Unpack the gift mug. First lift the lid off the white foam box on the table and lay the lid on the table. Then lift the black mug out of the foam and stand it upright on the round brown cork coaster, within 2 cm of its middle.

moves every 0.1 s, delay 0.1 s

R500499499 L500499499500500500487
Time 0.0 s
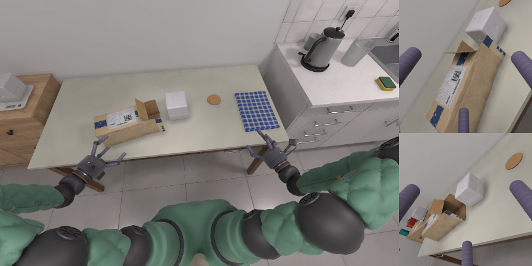C559 R564667344454507588584534541102e601577278 L410665331542520589584529454102e398570252

R493503506498499502500 L503500508498500501500
R483510516495498504495 L508502521494501504468
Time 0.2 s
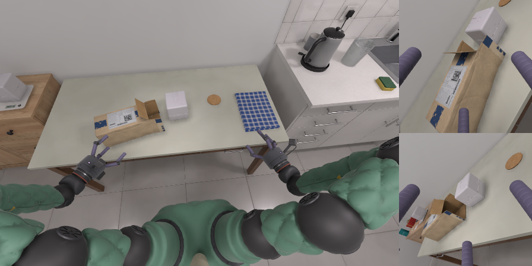C559 R564667344454507588584534541102e601577278 L410665331542520589584529454102e398570252

R472517528492496507500 L514505536490501507500
R464522536490496509492 L518506547488501508462
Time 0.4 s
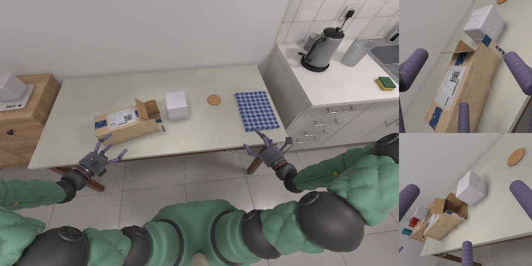C559 R560670348452509587583538541101e601578281 L412666336542525587583529452082e399570254

R459525540488495510500 L520507552486501509500
R457526541487495510497 L521508554485501509477
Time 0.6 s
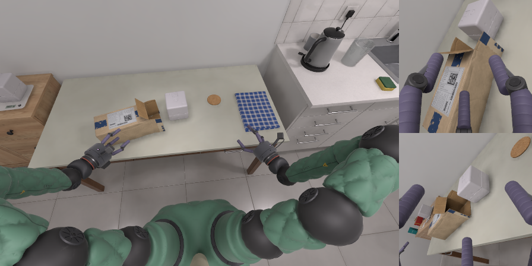C559 R554674354449511585579546541094e600581287 L415667344541533585581529449053e401568256

R457526541487495510500 L520508554485501510500
R457526542487495510497 L520509554485501510478
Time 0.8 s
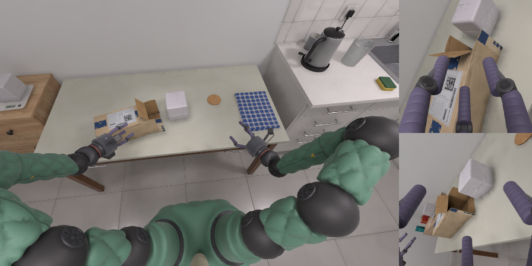C559 R546679362445515582575554540091e597584295 L418669354540543581579529446038e404567261

R457526542488495510500 L520511554485502510500
R457526542488495510497 L520513555486502510484
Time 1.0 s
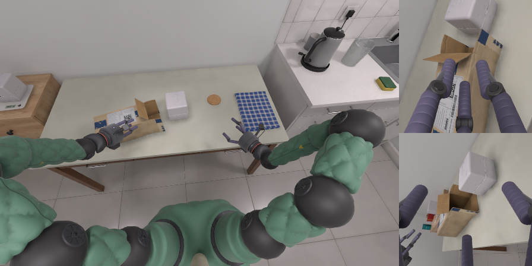C559 R538684369442517579570561538088e594588303 L422671364538553576577528442024e406567266

R460524539488495509500 L519514552487501509500
R464521535489495508500 L517513546488501508500
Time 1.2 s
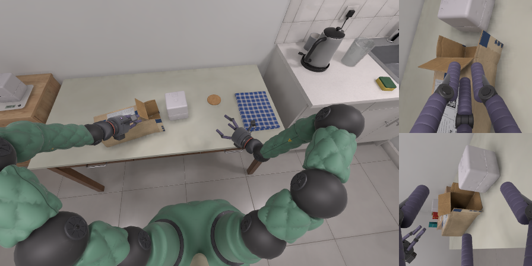C559 R531689376438519576564568535085e589592310 L425674373535562570574527439013e408568273

R468519532490496508497 L516512541489501507495
R472516527492497507500 L513511535490501507500
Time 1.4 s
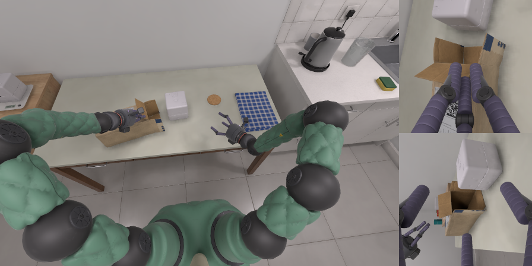C559 R524692382435521573560573532084e585596316 L428677381533568565572526436010e409569281

R476514524493498506500 L511511531492500506500
R479512521493498505500 L510511528493500505500
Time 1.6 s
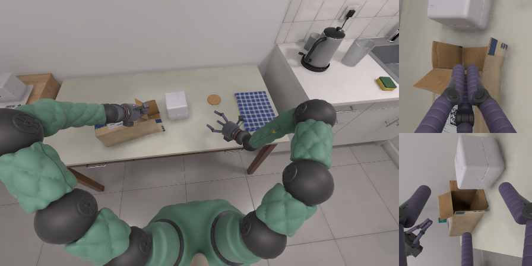C559 R519696387432522570556577530082e582600320 L431679388531574560571525434005e411571287

R479512520494497505500 L510510526494500505495
R479512521494497505500 L511511527493500505500
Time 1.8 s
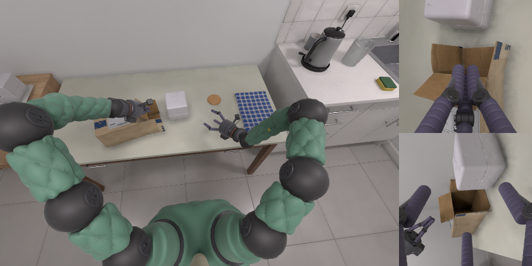C559 R516698391431523568553580527082e579602323 L432681393529577557570524433003e412573293

R477514522493497505497 L511513529492501505500
R476513523493497506500 L511515530492501506500
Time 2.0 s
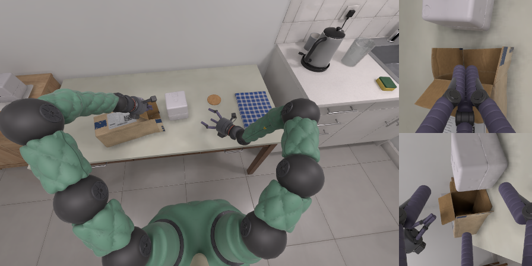C559 R512701395428523566550583525082e577605326 L435683398526580553569523431002e414575298

R473515526492497506500 L511518533491501506500
R468518531491496508500 L514522540489500508500
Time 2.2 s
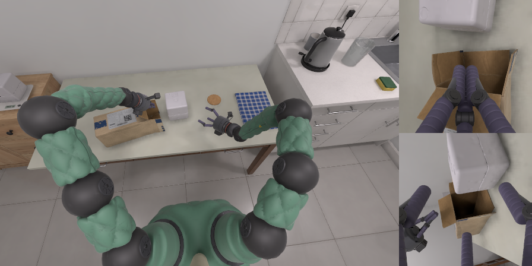C559 R507703399426523564546586522082e574609329 L436686403524584549567522429002e417579303

R465520534490496508500 L515525543488500508500
R469519530491497507496 L514523539490500508500
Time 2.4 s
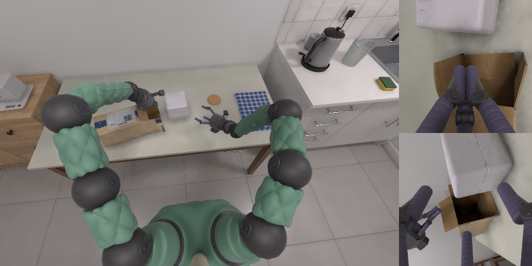C559 R501707405424523560541589518079e570613333 L439691411521588542566519428002e421585310

R477513522493498505500 L510517528493500506500
R488506511 L506507514
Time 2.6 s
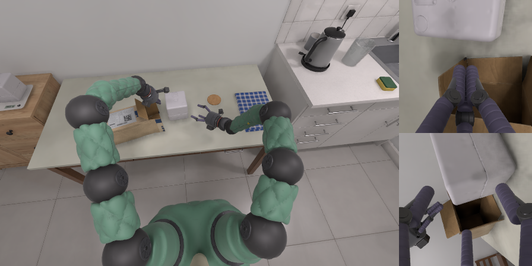C559 R496711410421523557537592514076e565619335 L441695417517592536565517426002e426594317

R495500503 L502501504499500501500
hold
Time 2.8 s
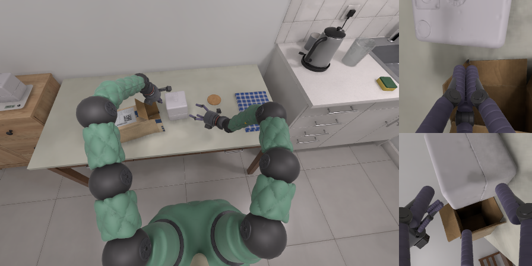C559 R494712412421523556536593512076e563622337 L442697420515593535565517426002e429598320

hold
hold
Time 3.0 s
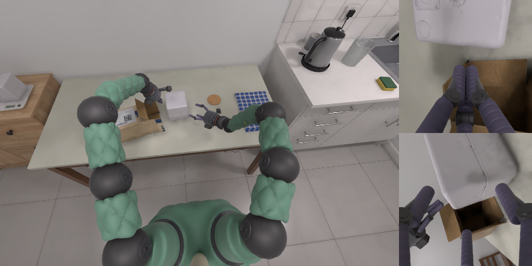C559 R494712413421523556536593512076e563622338 L442697420515593535565517426002e429599321

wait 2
R500497498 L500497498
R500496498 L500496498
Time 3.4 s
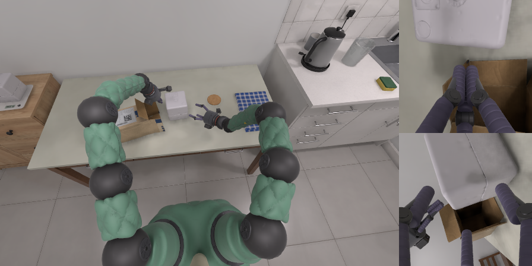C559 R494712413421523556536593512076e563622337 L442697420515593535565517426002e429599321

hold
hold
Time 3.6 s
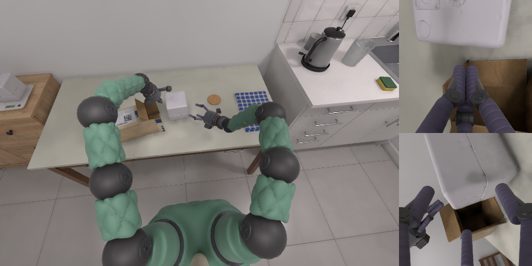C559 R494712412421523556536593512076e563622337 L442696420515593535565517426002e429599321

hold
R493503504 L501511499
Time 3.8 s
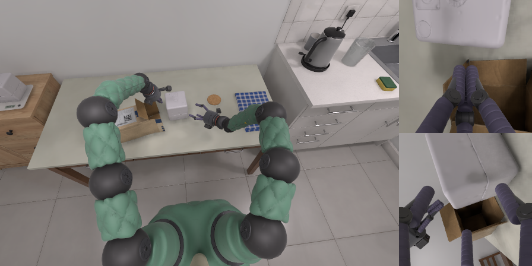C559 R494711412421523556536593512076e563622337 L442696420515593535565517426002e429599321

R487507510 L502523500
R481510514500499500500 L503534501
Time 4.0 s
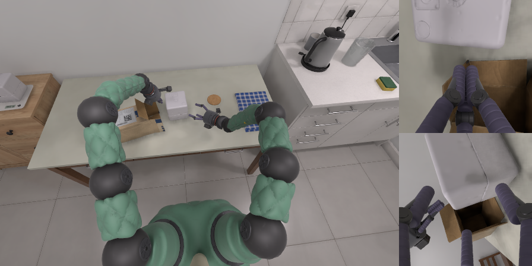C559 R492712413421523556536593512076e562622338 L442698420515593534565517426002e429599321

R479511516 L503536502
R479510514 L503534501
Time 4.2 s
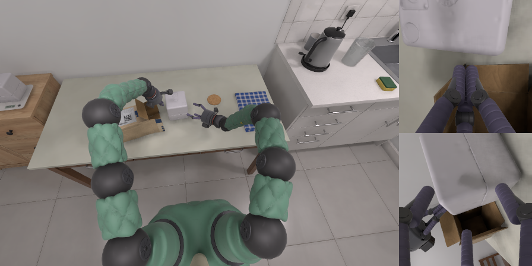C559 R489714416420523556536593512075e560625339 L443705421515593534565517426002e429603323

R481508512 L504532500
R485507510 L504527500
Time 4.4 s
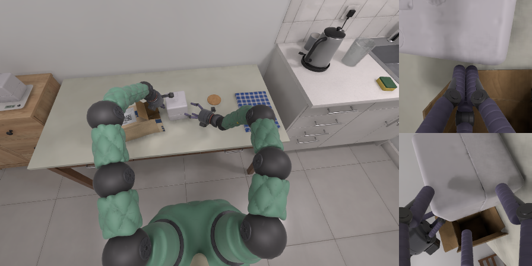C559 R485716419420523556536593512076e556629340 L444711421515593534565517426002e430607324

R487506507 L505522500
R489503503 L506512500
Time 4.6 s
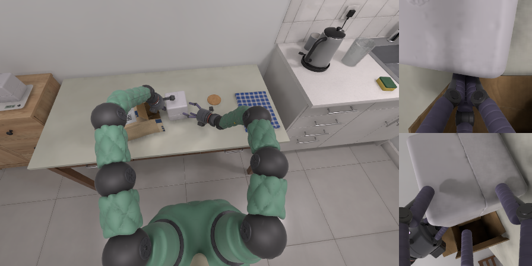C559 R483718421420523556536593512076e554631340 L444716421515593534565517426002e430611326

R491500500500500500506 L507505500
R491498498 L509500500
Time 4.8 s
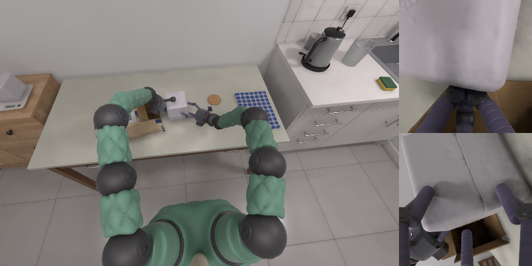C559 R481719421420523556536593512076e552633341 L445719421515593534565517426002e431613326

R490498497500500500512 L511499500
R489497497 L511499500
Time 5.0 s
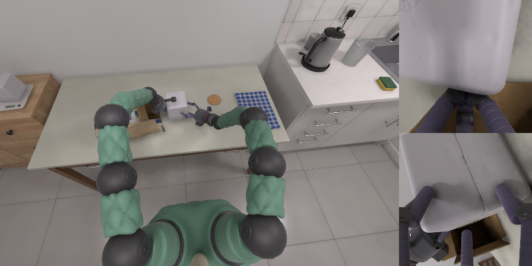C559 R480718422421524556536593512077e551633341 L446719422515593535565517426002e431614327

R488497496500499501500
R489498496
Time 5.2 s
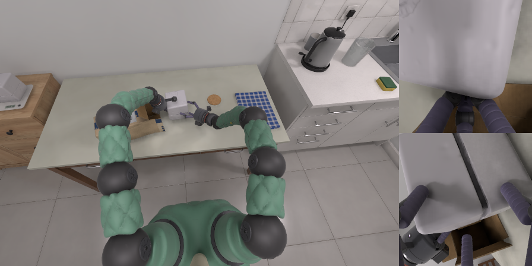C559 R479718422421524557536592512089e551632341 L446718422514593535565518426002e432614327

R489497496
R490497496500498501500
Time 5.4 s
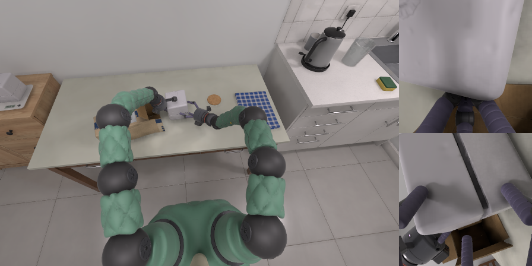C559 R479718422421524557536592512090e550632341 L446719422514593535565518426002e432614327

hold
R491498496500498501506
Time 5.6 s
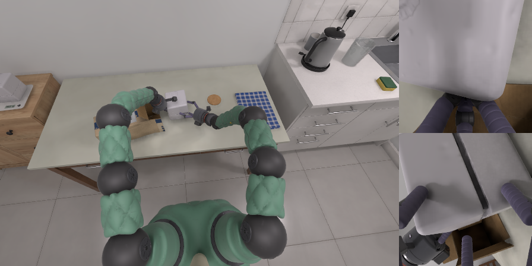C559 R479718422422524557537592511090e550632341 L446719422513593535565518427002e432614327

R491498496
hold
hold
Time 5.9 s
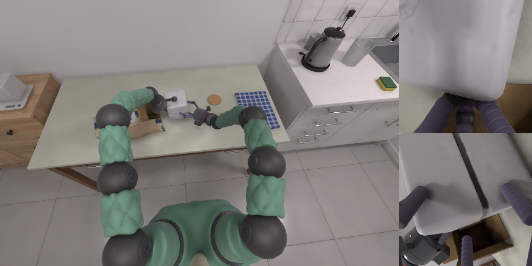C559 R479717422422524557537592511090e550631341 L446719422513593535565518427002e432614327

hold
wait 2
R503498498501497500490 L500499496
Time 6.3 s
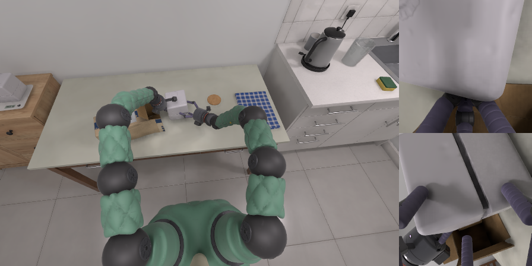C559 R479717422422524558537592511090e550631341 L446719422513593535565518427002e432614327

R516498500501496498500 L492498496
R534498502501493492460 L491496498501501499500
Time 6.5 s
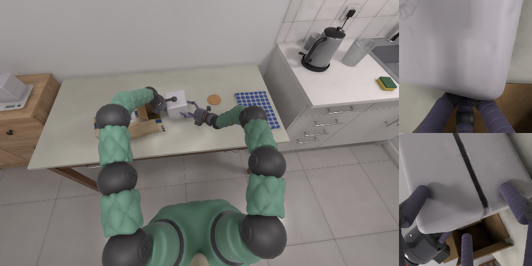C559 R480717422421524557537592512082e551631341 L446719422514593535565518426002e432614327

R547497505501490486460 L491493502502500500500
R545495508501488482460 L496492504503500500500
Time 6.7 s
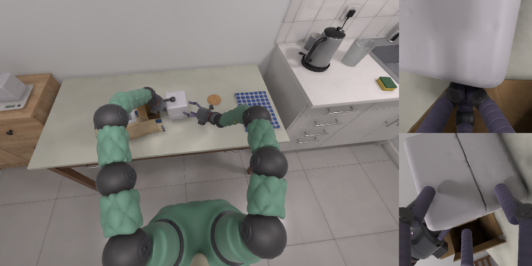C559 R486717422420528554541590514066e554631341 L444718422515592535565518426002e431614327

R532494510501488481460 L497492505504500501500
R517493513501488480462 L497492505505500501500
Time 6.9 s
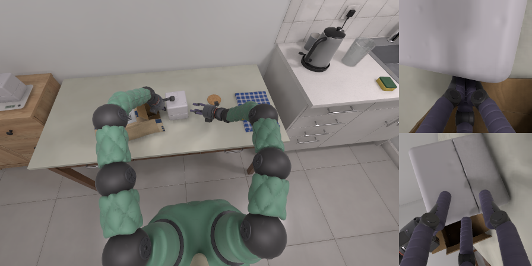C559 R493717424420536548549585518030e558628340 L443717423515592537565519426002e430613326

R507493516501488480500 L497493505506500501500
R502492518501488480500 L498492505507500500500
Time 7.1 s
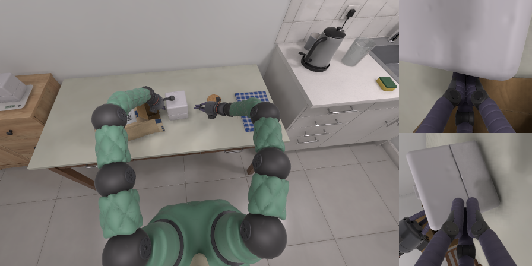C559 R496716427422545542558579522001e559626341 L443716424514591540565522427002e430613326

R499492518501488480500 L498493504507500500500
R496492517502489479500 L498493504507501501500
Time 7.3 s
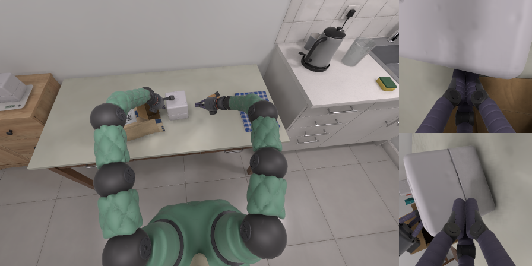C559 R496715430425554537565571528002e557625341 L443715425514589543565525428002e429612326

R489493515502489479500 L498493504507501501500
R475495512501490481500 L499493504508500501500
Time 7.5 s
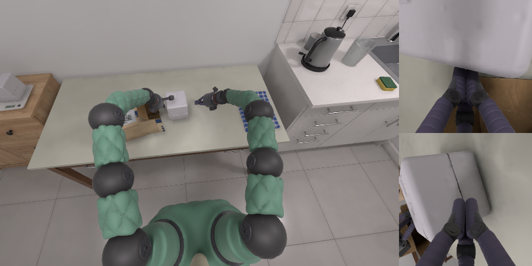C559 R495714433429563532571562533002e554625342 L442714426514587547564528429002e429611325

R463498508501491484500 L502494504508500501500
R463499502 L507496503
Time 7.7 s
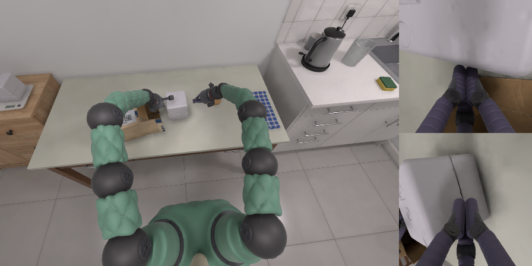C559 R491713436435571528575554538002e549626343 L442713427513585551564532430002e428610325

R473499498501498495500 L511497502503500500500
R486498497 L510497501
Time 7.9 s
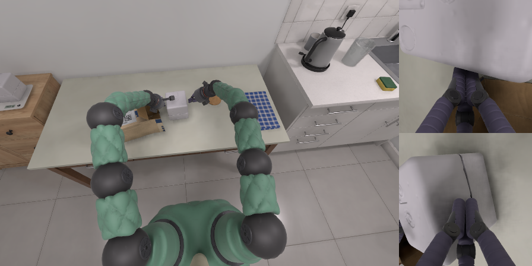C559 R484713436438574527577549541002e542629343 L444713428513583554564535431002e429609324

R495498497
hold
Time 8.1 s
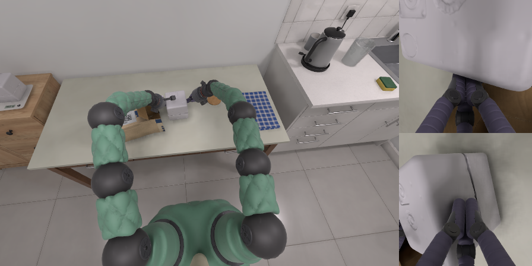C559 R483713437440575527578548541002e540628343 L444713428513583554564535432002e429609325

hold
R496487496 L504486499
R497474496 L505473499
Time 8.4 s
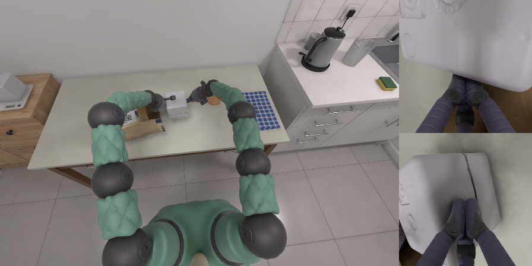C559 R483713437440575527578548541002e540628343 L444713428512583554564535432002e429609325

R497462496 L505461499
R497459496 L505458498
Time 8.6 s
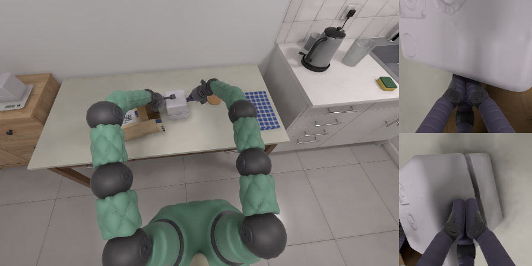C559 R483710436440575528578548541002e540625342 L444709428512583554564535432002e430606323

R496462496 L504461499
R496469496 L504468499
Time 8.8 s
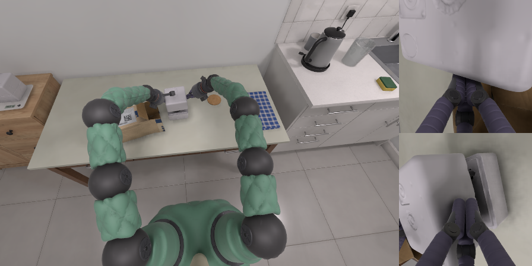C559 R483702437440575528578548541002e541620342 L444702428512583555564535432002e430602322

R496480496 L504479499
hold
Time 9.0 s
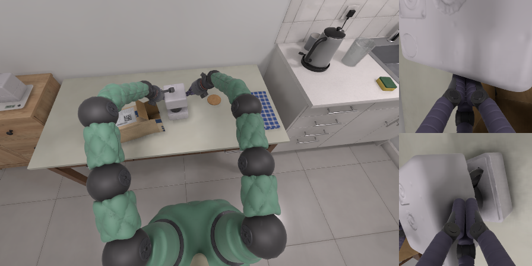C559 R483697437440575528578548541002e541616341 L444696428512583555564535432002e430598321

hold
hold
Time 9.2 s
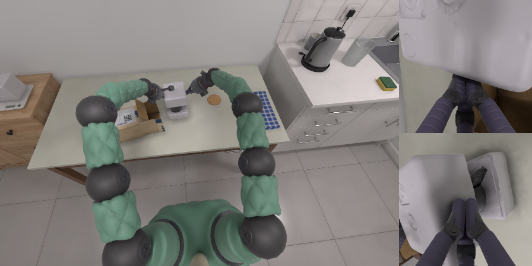C559 R483694437440575528578548541002e541615341 L444694428512583554564535432002e430597320

R503499482 L511498485500502500500
R509500466500500501500 L517499470
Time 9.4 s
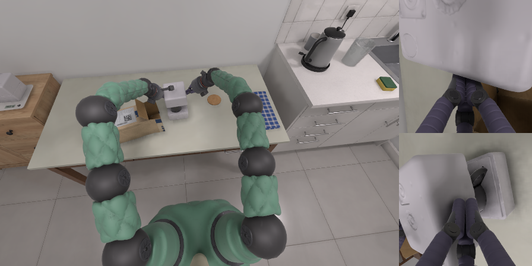C559 R483694437440575528578548541002e541615341 L444694428512583554564535432002e430597320

R516499450500501501500 L524499455500503499500
R519499441499502501500 L526499448500503499500
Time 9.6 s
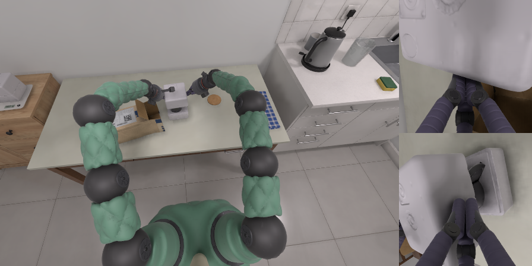C559 R485694432440575528578548540002e545609339 L446694424512583554563536431002e430594318

R519501442499502500500 L526500448500503499500
R517502446499502500500 L525501452500503499500
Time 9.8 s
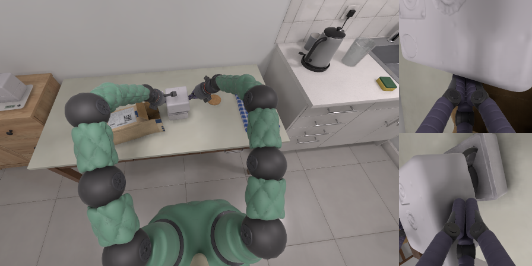C559 R488694424440574529578548539002e549600336 L450694416513583554562536430002e429589315

R515503453 L523501458500503499500
R511504461 L519503466
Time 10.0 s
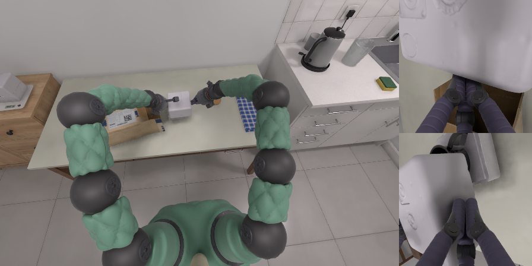C559 R492694415441574531579548538002e553594332 L453694408514583554561536429002e429585311

R508506469499500501500 L516505472500502499500
R506507473 L514506476500502499500
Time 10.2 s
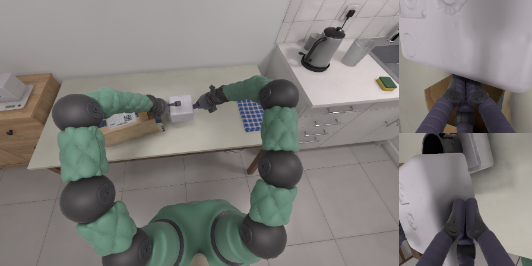C559 R495695408441575531580547537002e556590329 L456695402515583554560536429002e430583308

R505507475499501501500 L513506478500502499500
R505506475 L513505479
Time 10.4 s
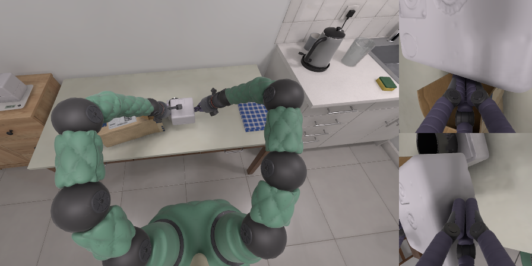C559 R496696404441574531580548537002e558589328 L458696398515583554560536428002e430584305

R505513474 L513512478500502499500
R506523473499500500500 L514523476
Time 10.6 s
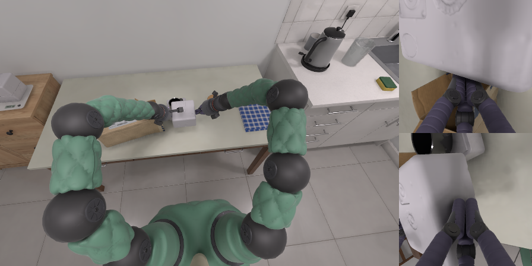C559 R498697400441575532580548536002e559588326 L459697394515583553559536428002e431585302

R506535472e506515507 L514534476500502499500
R503546479499500501500e503529513 L512546482
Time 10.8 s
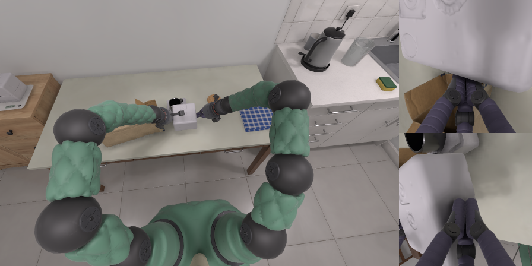C559 R500700397442575532580548535002e560588326 L461700391516583553559535427002e433587299

R500555486 L508554489
R497556493500500501500 L506555495e511556500
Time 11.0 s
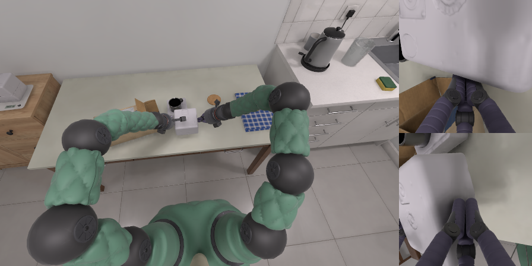C559 R501707393442575532581548535002e562591328 L462707388516583553558535427002e434594296

R496550495 L504548497e509549499
R496536496 L504535497
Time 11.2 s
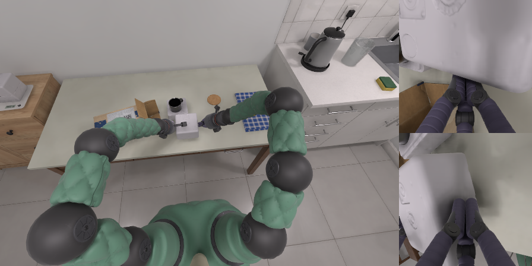C559 R502718392442575531580548535002e561599330 L463718387516583553558535427002e436603296

R496524495 L504523497
R496512496 L504511498
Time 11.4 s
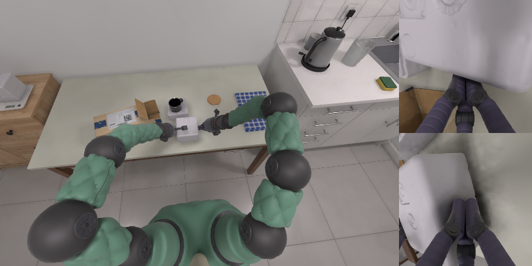C559 R502725392442575532581548535002e561605331 L463725386516583553558535427002e437610295

R496506496
L504501499
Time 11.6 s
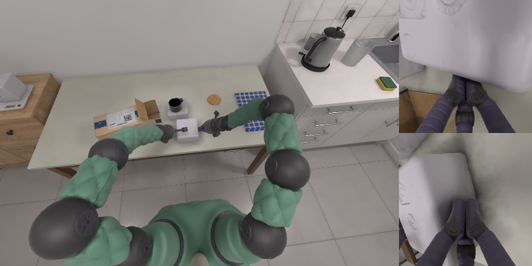C559 R502728392442575532581548535002e561607332 L463728386516583553558535427002e438613295

hold
hold
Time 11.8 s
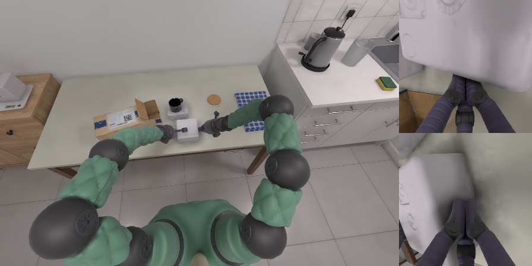C559 R502728392442575532581548535002e561608332 L463728386516583553558535427002e438613295

R504494498 L495494498
R511485499 L488485497
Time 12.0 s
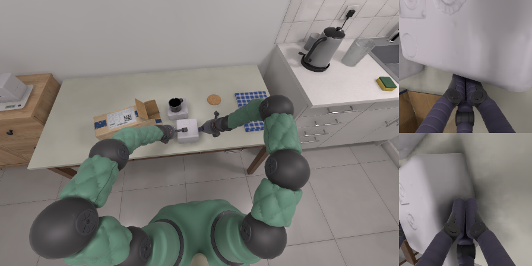C559 R502728392442575532581548535002e561608332 L463728386516583553558535427002e438613295

R514466500 L485466497e487471499
R509449501501499500500 L487450496
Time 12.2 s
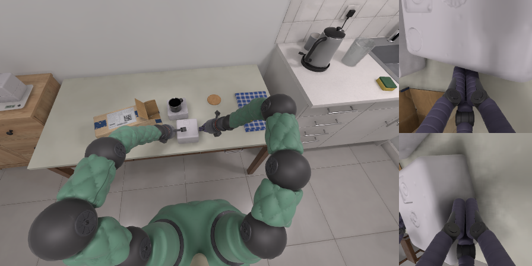C559 R504725392441575532580548535002e562607332 L461725386517583553558535427002e436611295

R495441506503496498500 L488443493500499500500
R481444512506493496510 L486447490500498500507
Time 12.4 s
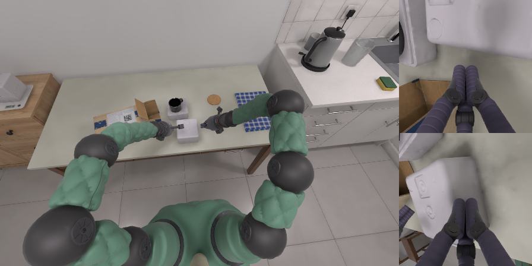C559 R505716392441574532580548536002e564600330 L458716385517583554558535427002e434605294

R465455520509490494505 L482459486500497500500
R454466526512487492512 L479469483499496500529
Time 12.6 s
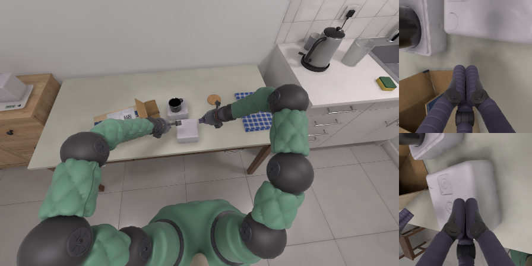C559 R501706395442575532580544541002e562593328 L456707384516583554559536428002e432597291

R447476530514485491500 L478476481499495500500
R445482531515485491520 L477478481500495500540
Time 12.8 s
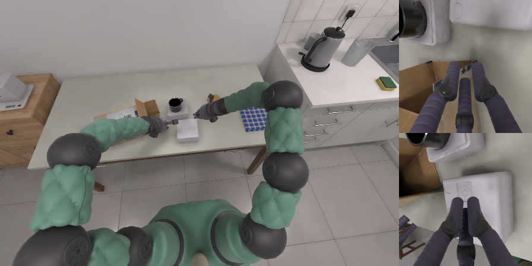C559 R493701400443575533578537551011e557590328 L452702381515583554561535429026e431592287

R445487531515485492500 L478478480500495500529
R445490531515485492517 L478478480500495500540
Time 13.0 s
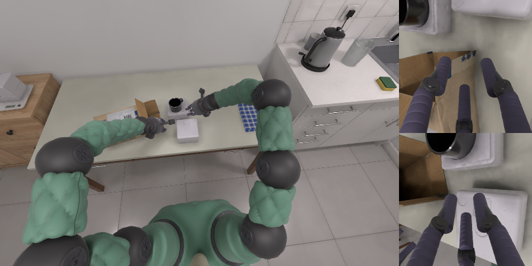C559 R483699405444575534574528561026e550590330 L448698377513583555563535431048e429588282

R446492531515485491500 L478477480500495500532
R447493530515485491512 L478478481500495500531
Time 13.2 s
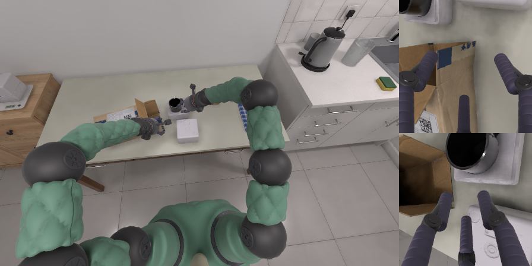C559 R473697411444575536569518570039e543593332 L444695374512583555565535433080e428585278

R455493526513487493500 L482481484
R466494520510490495500 L486486487499497500500
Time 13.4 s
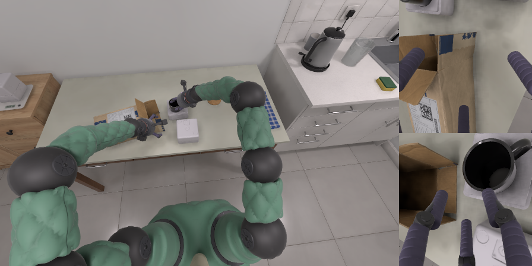C559 R464696416445575537563508577046e536596334 L440691371510583556567535435101e427582273

R481496512506495497500 L492491492
R492498505503498499500
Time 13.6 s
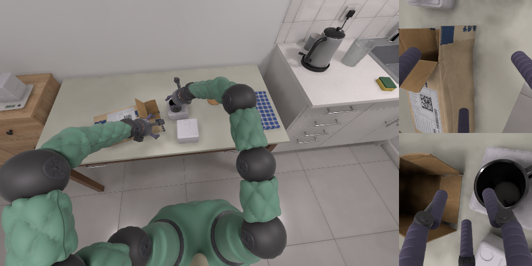C559 R458695420446575538559502581046e531600335 L438689369509583555568535436102e426580271

hold
hold
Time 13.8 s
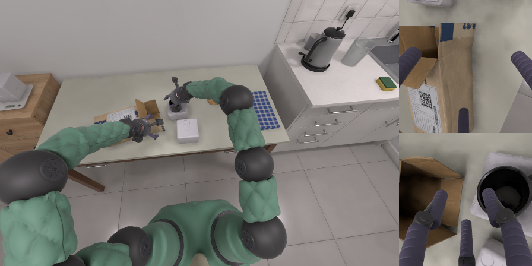C559 R457695421446575539558500581046e529601335 L437689368509583555569535436102e426579270

hold
hold
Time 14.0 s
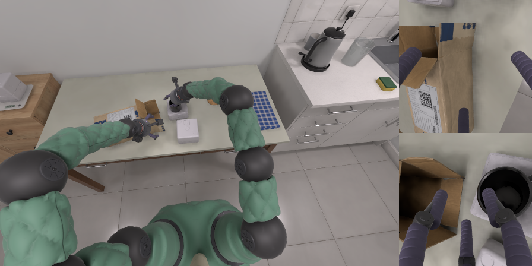C559 R457695421446574539558500581046e529601335 L437689368509583555569535436102e426579270

hold
R502498498 L502498499
hold
L502498500
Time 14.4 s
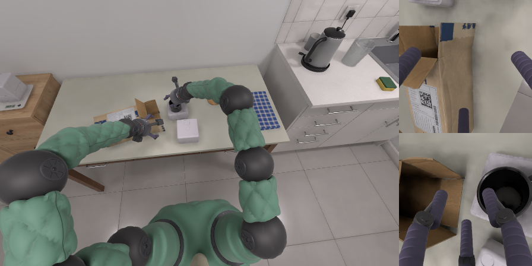C559 R457695421446574539558500581046e529601335 L437689368509583555569535436102e426579270

hold
R501499499
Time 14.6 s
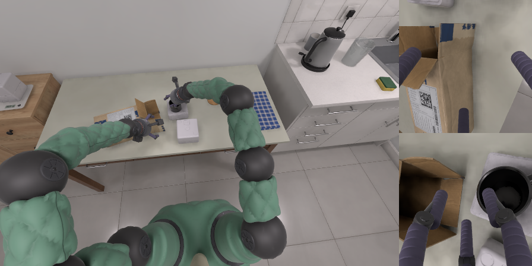C559 R457695421446574539558500581046e529601335 L438689368509583555569535436102e426579270

hold
R501500499
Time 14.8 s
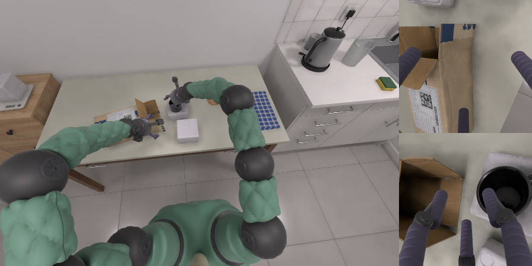C559 R457695421446574539558500581046e530601335 L438689368509583555569535436102e426579270

R500509501
R499520503
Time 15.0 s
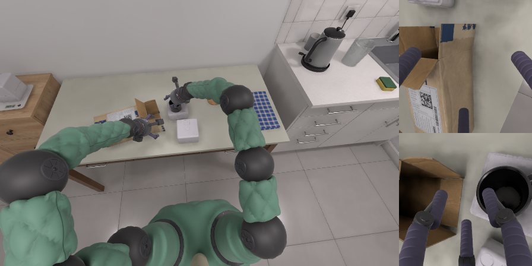C559 R457696421446574539558500581046e529601335 L438689369509583555569535436102e426579270

R498528504
R497528504
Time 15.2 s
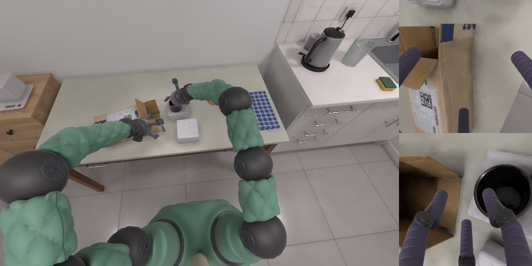C559 R457700422446574539558500581046e529604336 L438689369509583555569535436102e426579270

R498526502
R499523501501500500460
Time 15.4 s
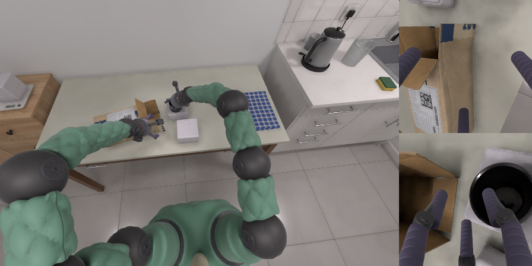C559 R456705422446575538558500582046e528608337 L438689368509583555569535436102e426579270

R500520501501500500460
R500517500500500500460
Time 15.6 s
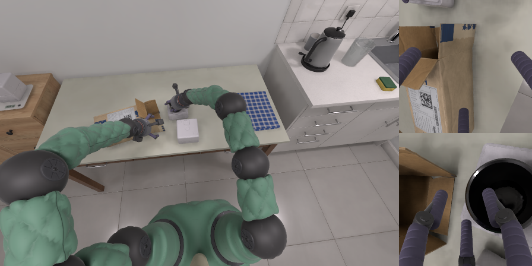C559 R456710422446574539558500582046e527612338 L438689368509583555569535436102e426579270

R500511499
hold
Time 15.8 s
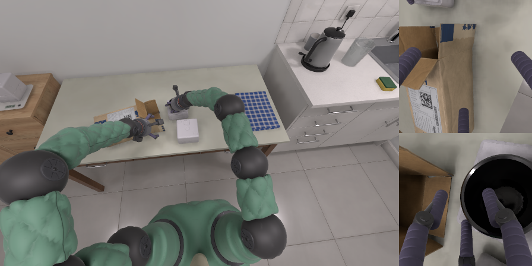C559 R455713423446575538558500582045e526615339 L438689368509583555569535436102e426579270

R501499499501500500460
hold
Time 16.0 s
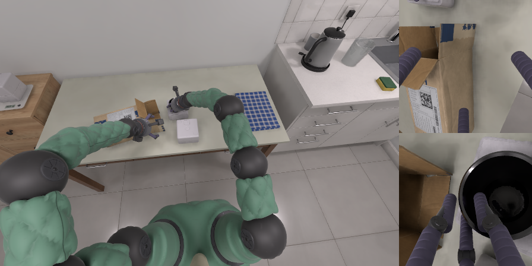C559 R455714423446575539558500582015e526616339 L438689368509583555569535436102e426579270

hold
R501498499500500500500
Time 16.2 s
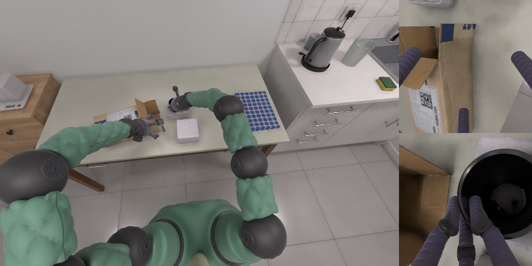C559 R455714423446574539558500582012e526616339 L438689368509583555569535436102e426579270

hold
hold
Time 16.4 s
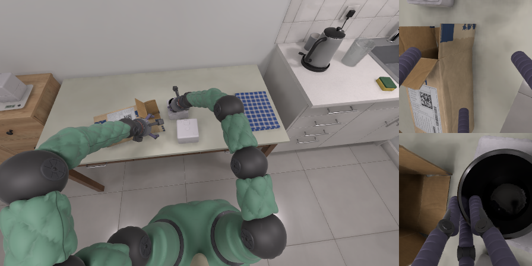C559 R455714423446575538558500582011e526616339 L438689368509583555569535436102e426579270

hold
R501488499
R501478499
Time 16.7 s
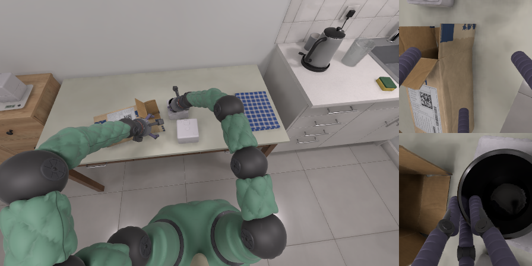C559 R455714423446575538558500582011e526616339 L438689368509583555569535436102e426579270

R501463500
R502456499
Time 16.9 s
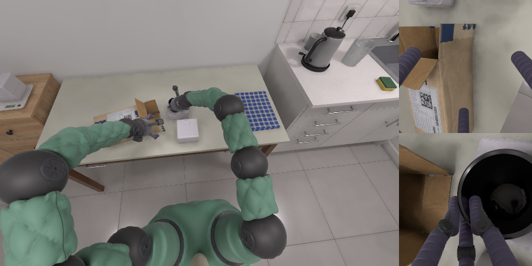C559 R455712422445575538558501582011e526614339 L438689368509583555569535436102e426579269

R502457499
R501465499
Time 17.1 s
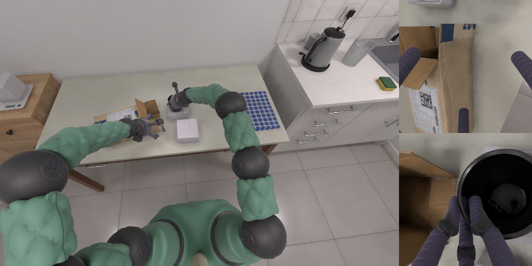C559 R455705423446575538558500581011e527609338 L438689368509583555569535436102e426579270

R501478499
R501489499
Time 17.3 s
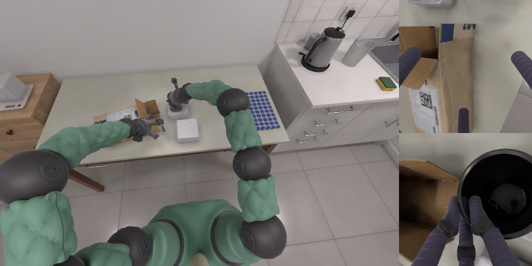C559 R456698423446575538558500582011e528605336 L438689368509583555569535436102e426579270

hold
hold
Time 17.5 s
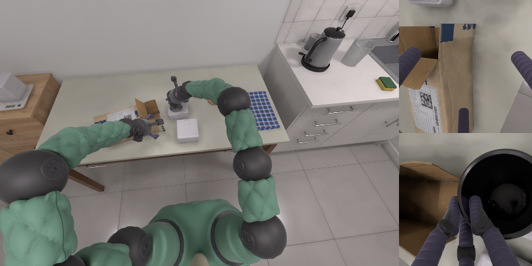C559 R456696423446575538558500582011e528603336 L438689368509583555569535436102e426579270

hold
R515497506501502500500
R530498513501505500500
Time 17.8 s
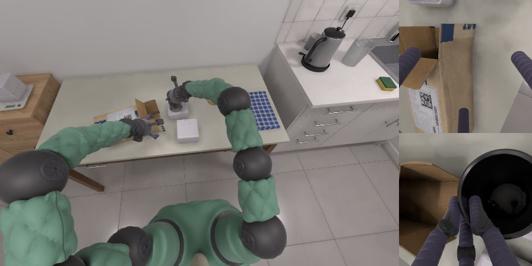C559 R455696423446575538558500582011e528603336 L438689368509583555569535436102e426579270

R545498521501507500500
R553499524501508500500
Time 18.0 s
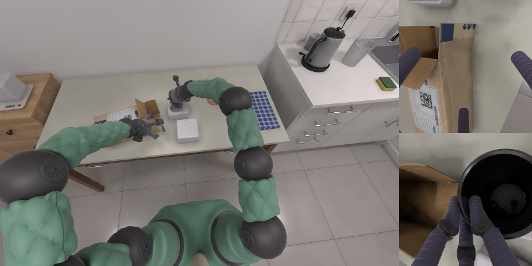C559 R460696425446575540560500580011e530603336 L438689368509583555569535436102e426579270

R557499527501509500500
R558499527501509500500
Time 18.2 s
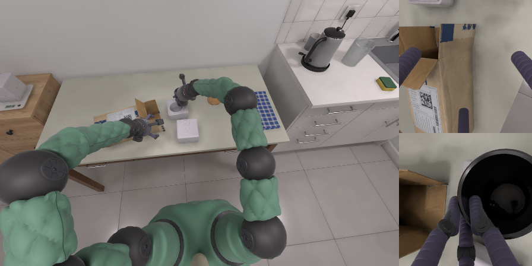C559 R468696429448574542563500577011e534604337 L438689368509583555569535436102e426579270

R558498528501509500500
R558498528501509499500
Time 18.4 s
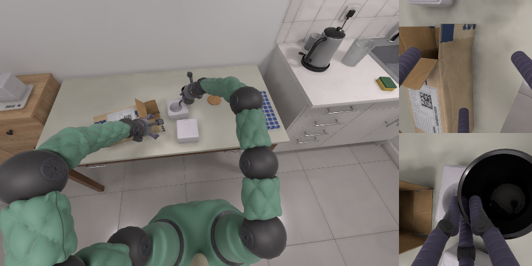C559 R478697434450574545568500574011e539605338 L438689368509583555569535436102e426579270

R558499527500510499500
R558501527500510499500
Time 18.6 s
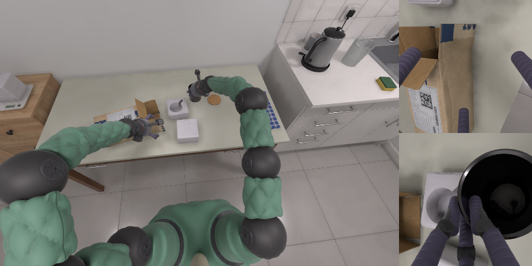C559 R488697439453574548571500570011e543607339 L438689368509583555569535436102e426579270

R558503527501509500500
R556507526501509500500
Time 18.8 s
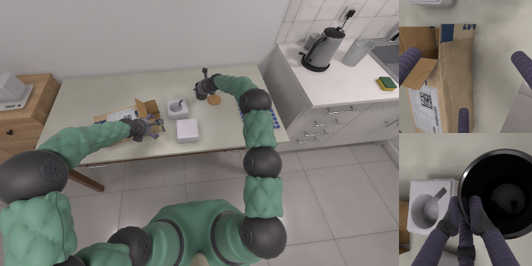C559 R498697444456575550576500565011e547609340 L438689368509583555569535436102e426579270

R548520522501508500500
R537532517501506499500
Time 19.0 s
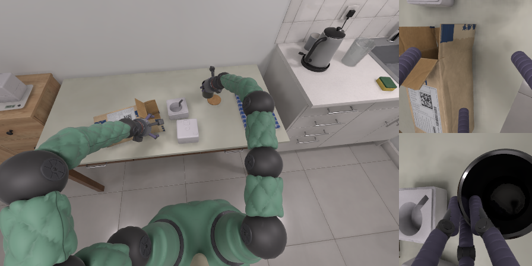C559 R508698450459574553579500561011e550613341 L438689368509583555569535436102e426579269

R522538509501504499500
R510536503
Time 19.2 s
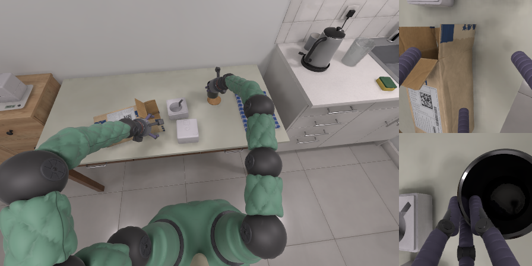C559 R516704453461574554581500558011e552620342 L437688368509583555569535436102e426579270

R502528499
R500519498 L500498498
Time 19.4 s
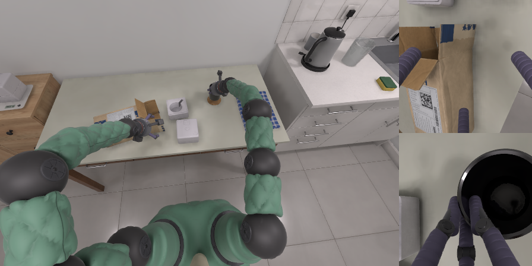C559 R518711454462574555582500557011e552626343 L437689368509583555569535436102e426579269

R500509498
hold
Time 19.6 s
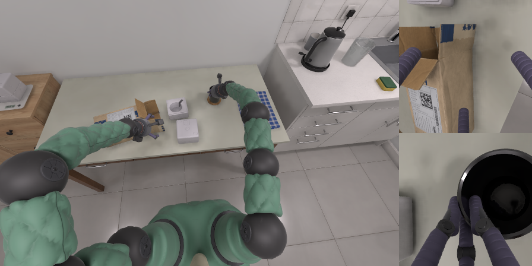C559 R518716454462574555582500557011e552629343 L438688368509583555569535436102e426579269

hold
R500500499500500500512
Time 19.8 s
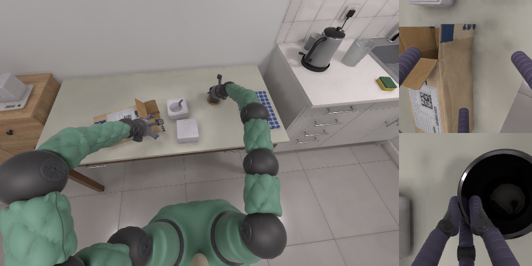C559 R518716455462574555582500557011e552630343 L438688368509583555569535436102e426579269

hold
hold
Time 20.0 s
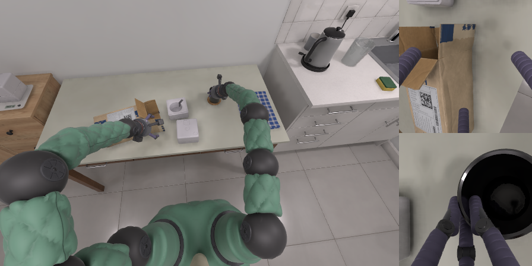C559 R518716455462574555583500556011e552630344 L438688368509583555569535436102e426579270

hold
hold
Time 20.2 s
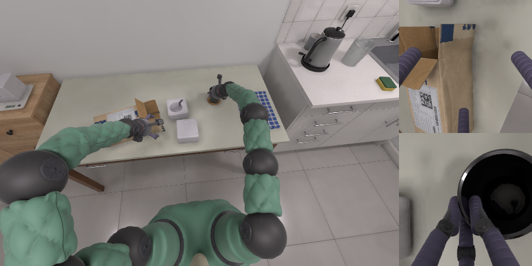C559 R518716455462574555583500556011e552631344 L438688368509583555569535436102e426579270

R499500497
R500495498500500500508
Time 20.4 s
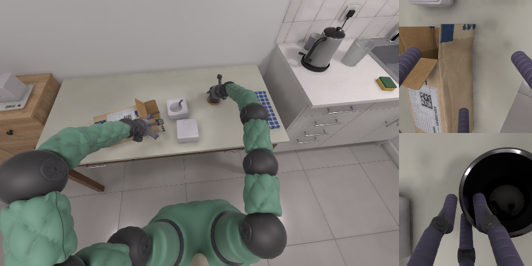C559 R518717455462574555582500557023e552631344 L438688368509583555569535436102e426579270

R501485497
R502473495500500500515
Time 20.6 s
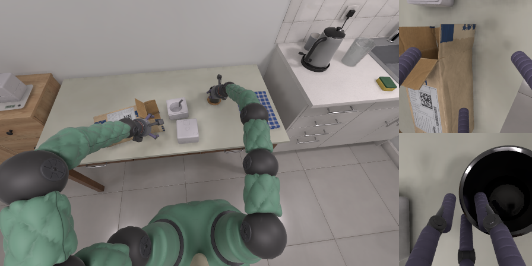C559 R518717455462574555583500556030e552631344 L438688368509583555569535436102e426579269

R504462493
R506456489500500500529
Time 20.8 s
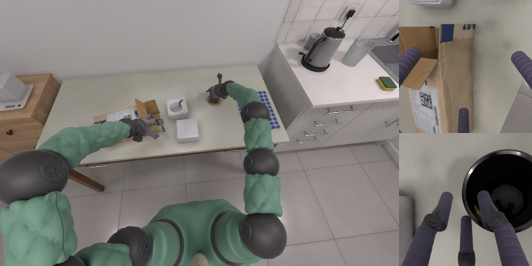C559 R519713454462574555583500556039e552627343 L438688368509583555569535436102e426579269

R510453484
R514451479500499500538
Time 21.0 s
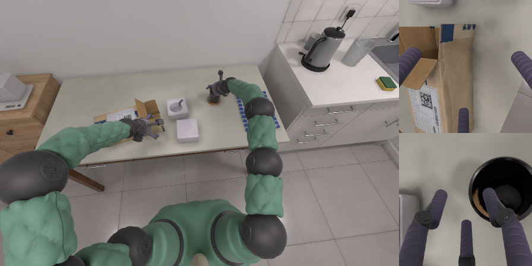C559 R519706453462574555583500556052e554620342 L438688368509583555569535436102e426579269

R516451476
R516452475500500500525
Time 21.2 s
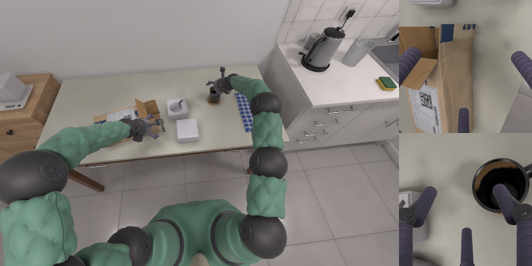C559 R522698450462574556583500556077e557610339 L438688368509583555569535436102e426579270

R514460479
R510469484
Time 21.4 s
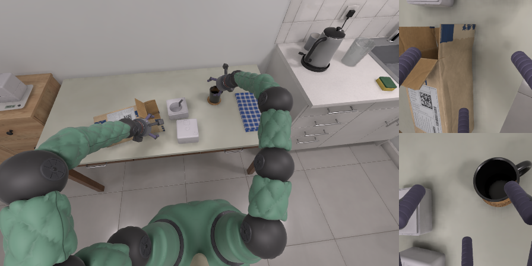C559 R524689445462574556582499557098e560601336 L438688368509583555569535436102e426579270

R506482490
hold
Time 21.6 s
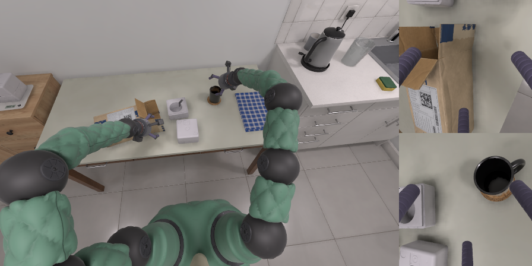C559 R526683443463574556583499556102e562596333 L438688368509583555569535436102e426579270

hold
hold
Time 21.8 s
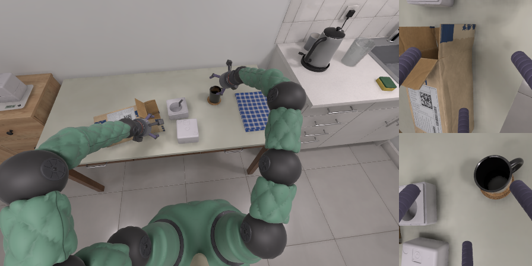C559 R527682442463574556583499556102e563594332 L438688368509583555569535436102e426579270

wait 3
R499498499
hold
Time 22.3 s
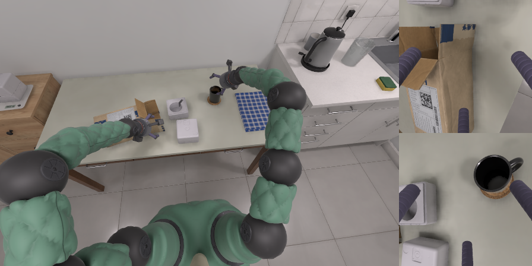C559 R527682442462574555583500556102e563594332 L438688368509583555569535436102e426579270

hold
hold
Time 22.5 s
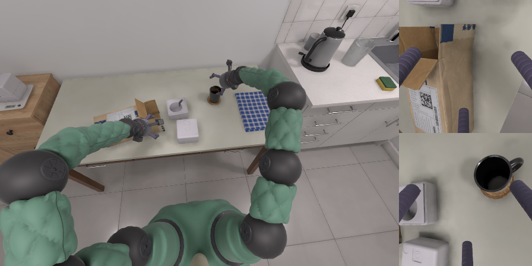C559 R527682442462574555583500556102e562594332 L438688368509583555569535436102e426579270

hold
hold
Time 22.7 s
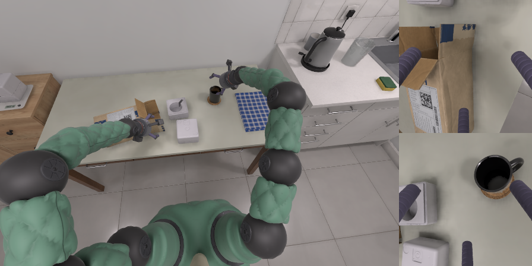C559 R527682442462574555583500556102e562594332 L438688368509583555569535436102e426579270

hold
hold
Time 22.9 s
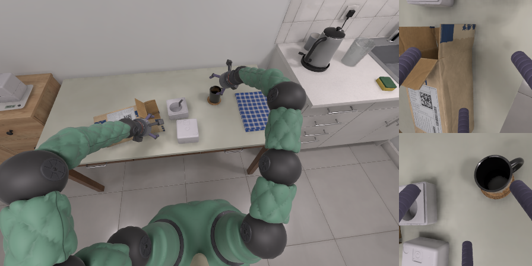C559 R527682442462574555583500556102e562594332 L438688368509583555569535436102e426579270

hold
hold
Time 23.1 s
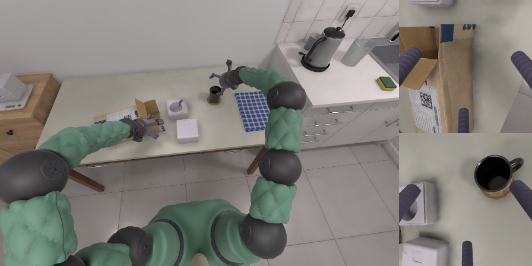C559 R527682442462574555583500556102e562594332 L438688368509583555569535436102e426579270

hold
hold
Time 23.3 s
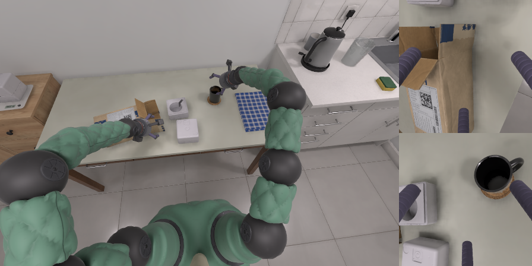C559 R527682442462574555583500556102e562594332 L438688368509583555569535436102e426579270

done
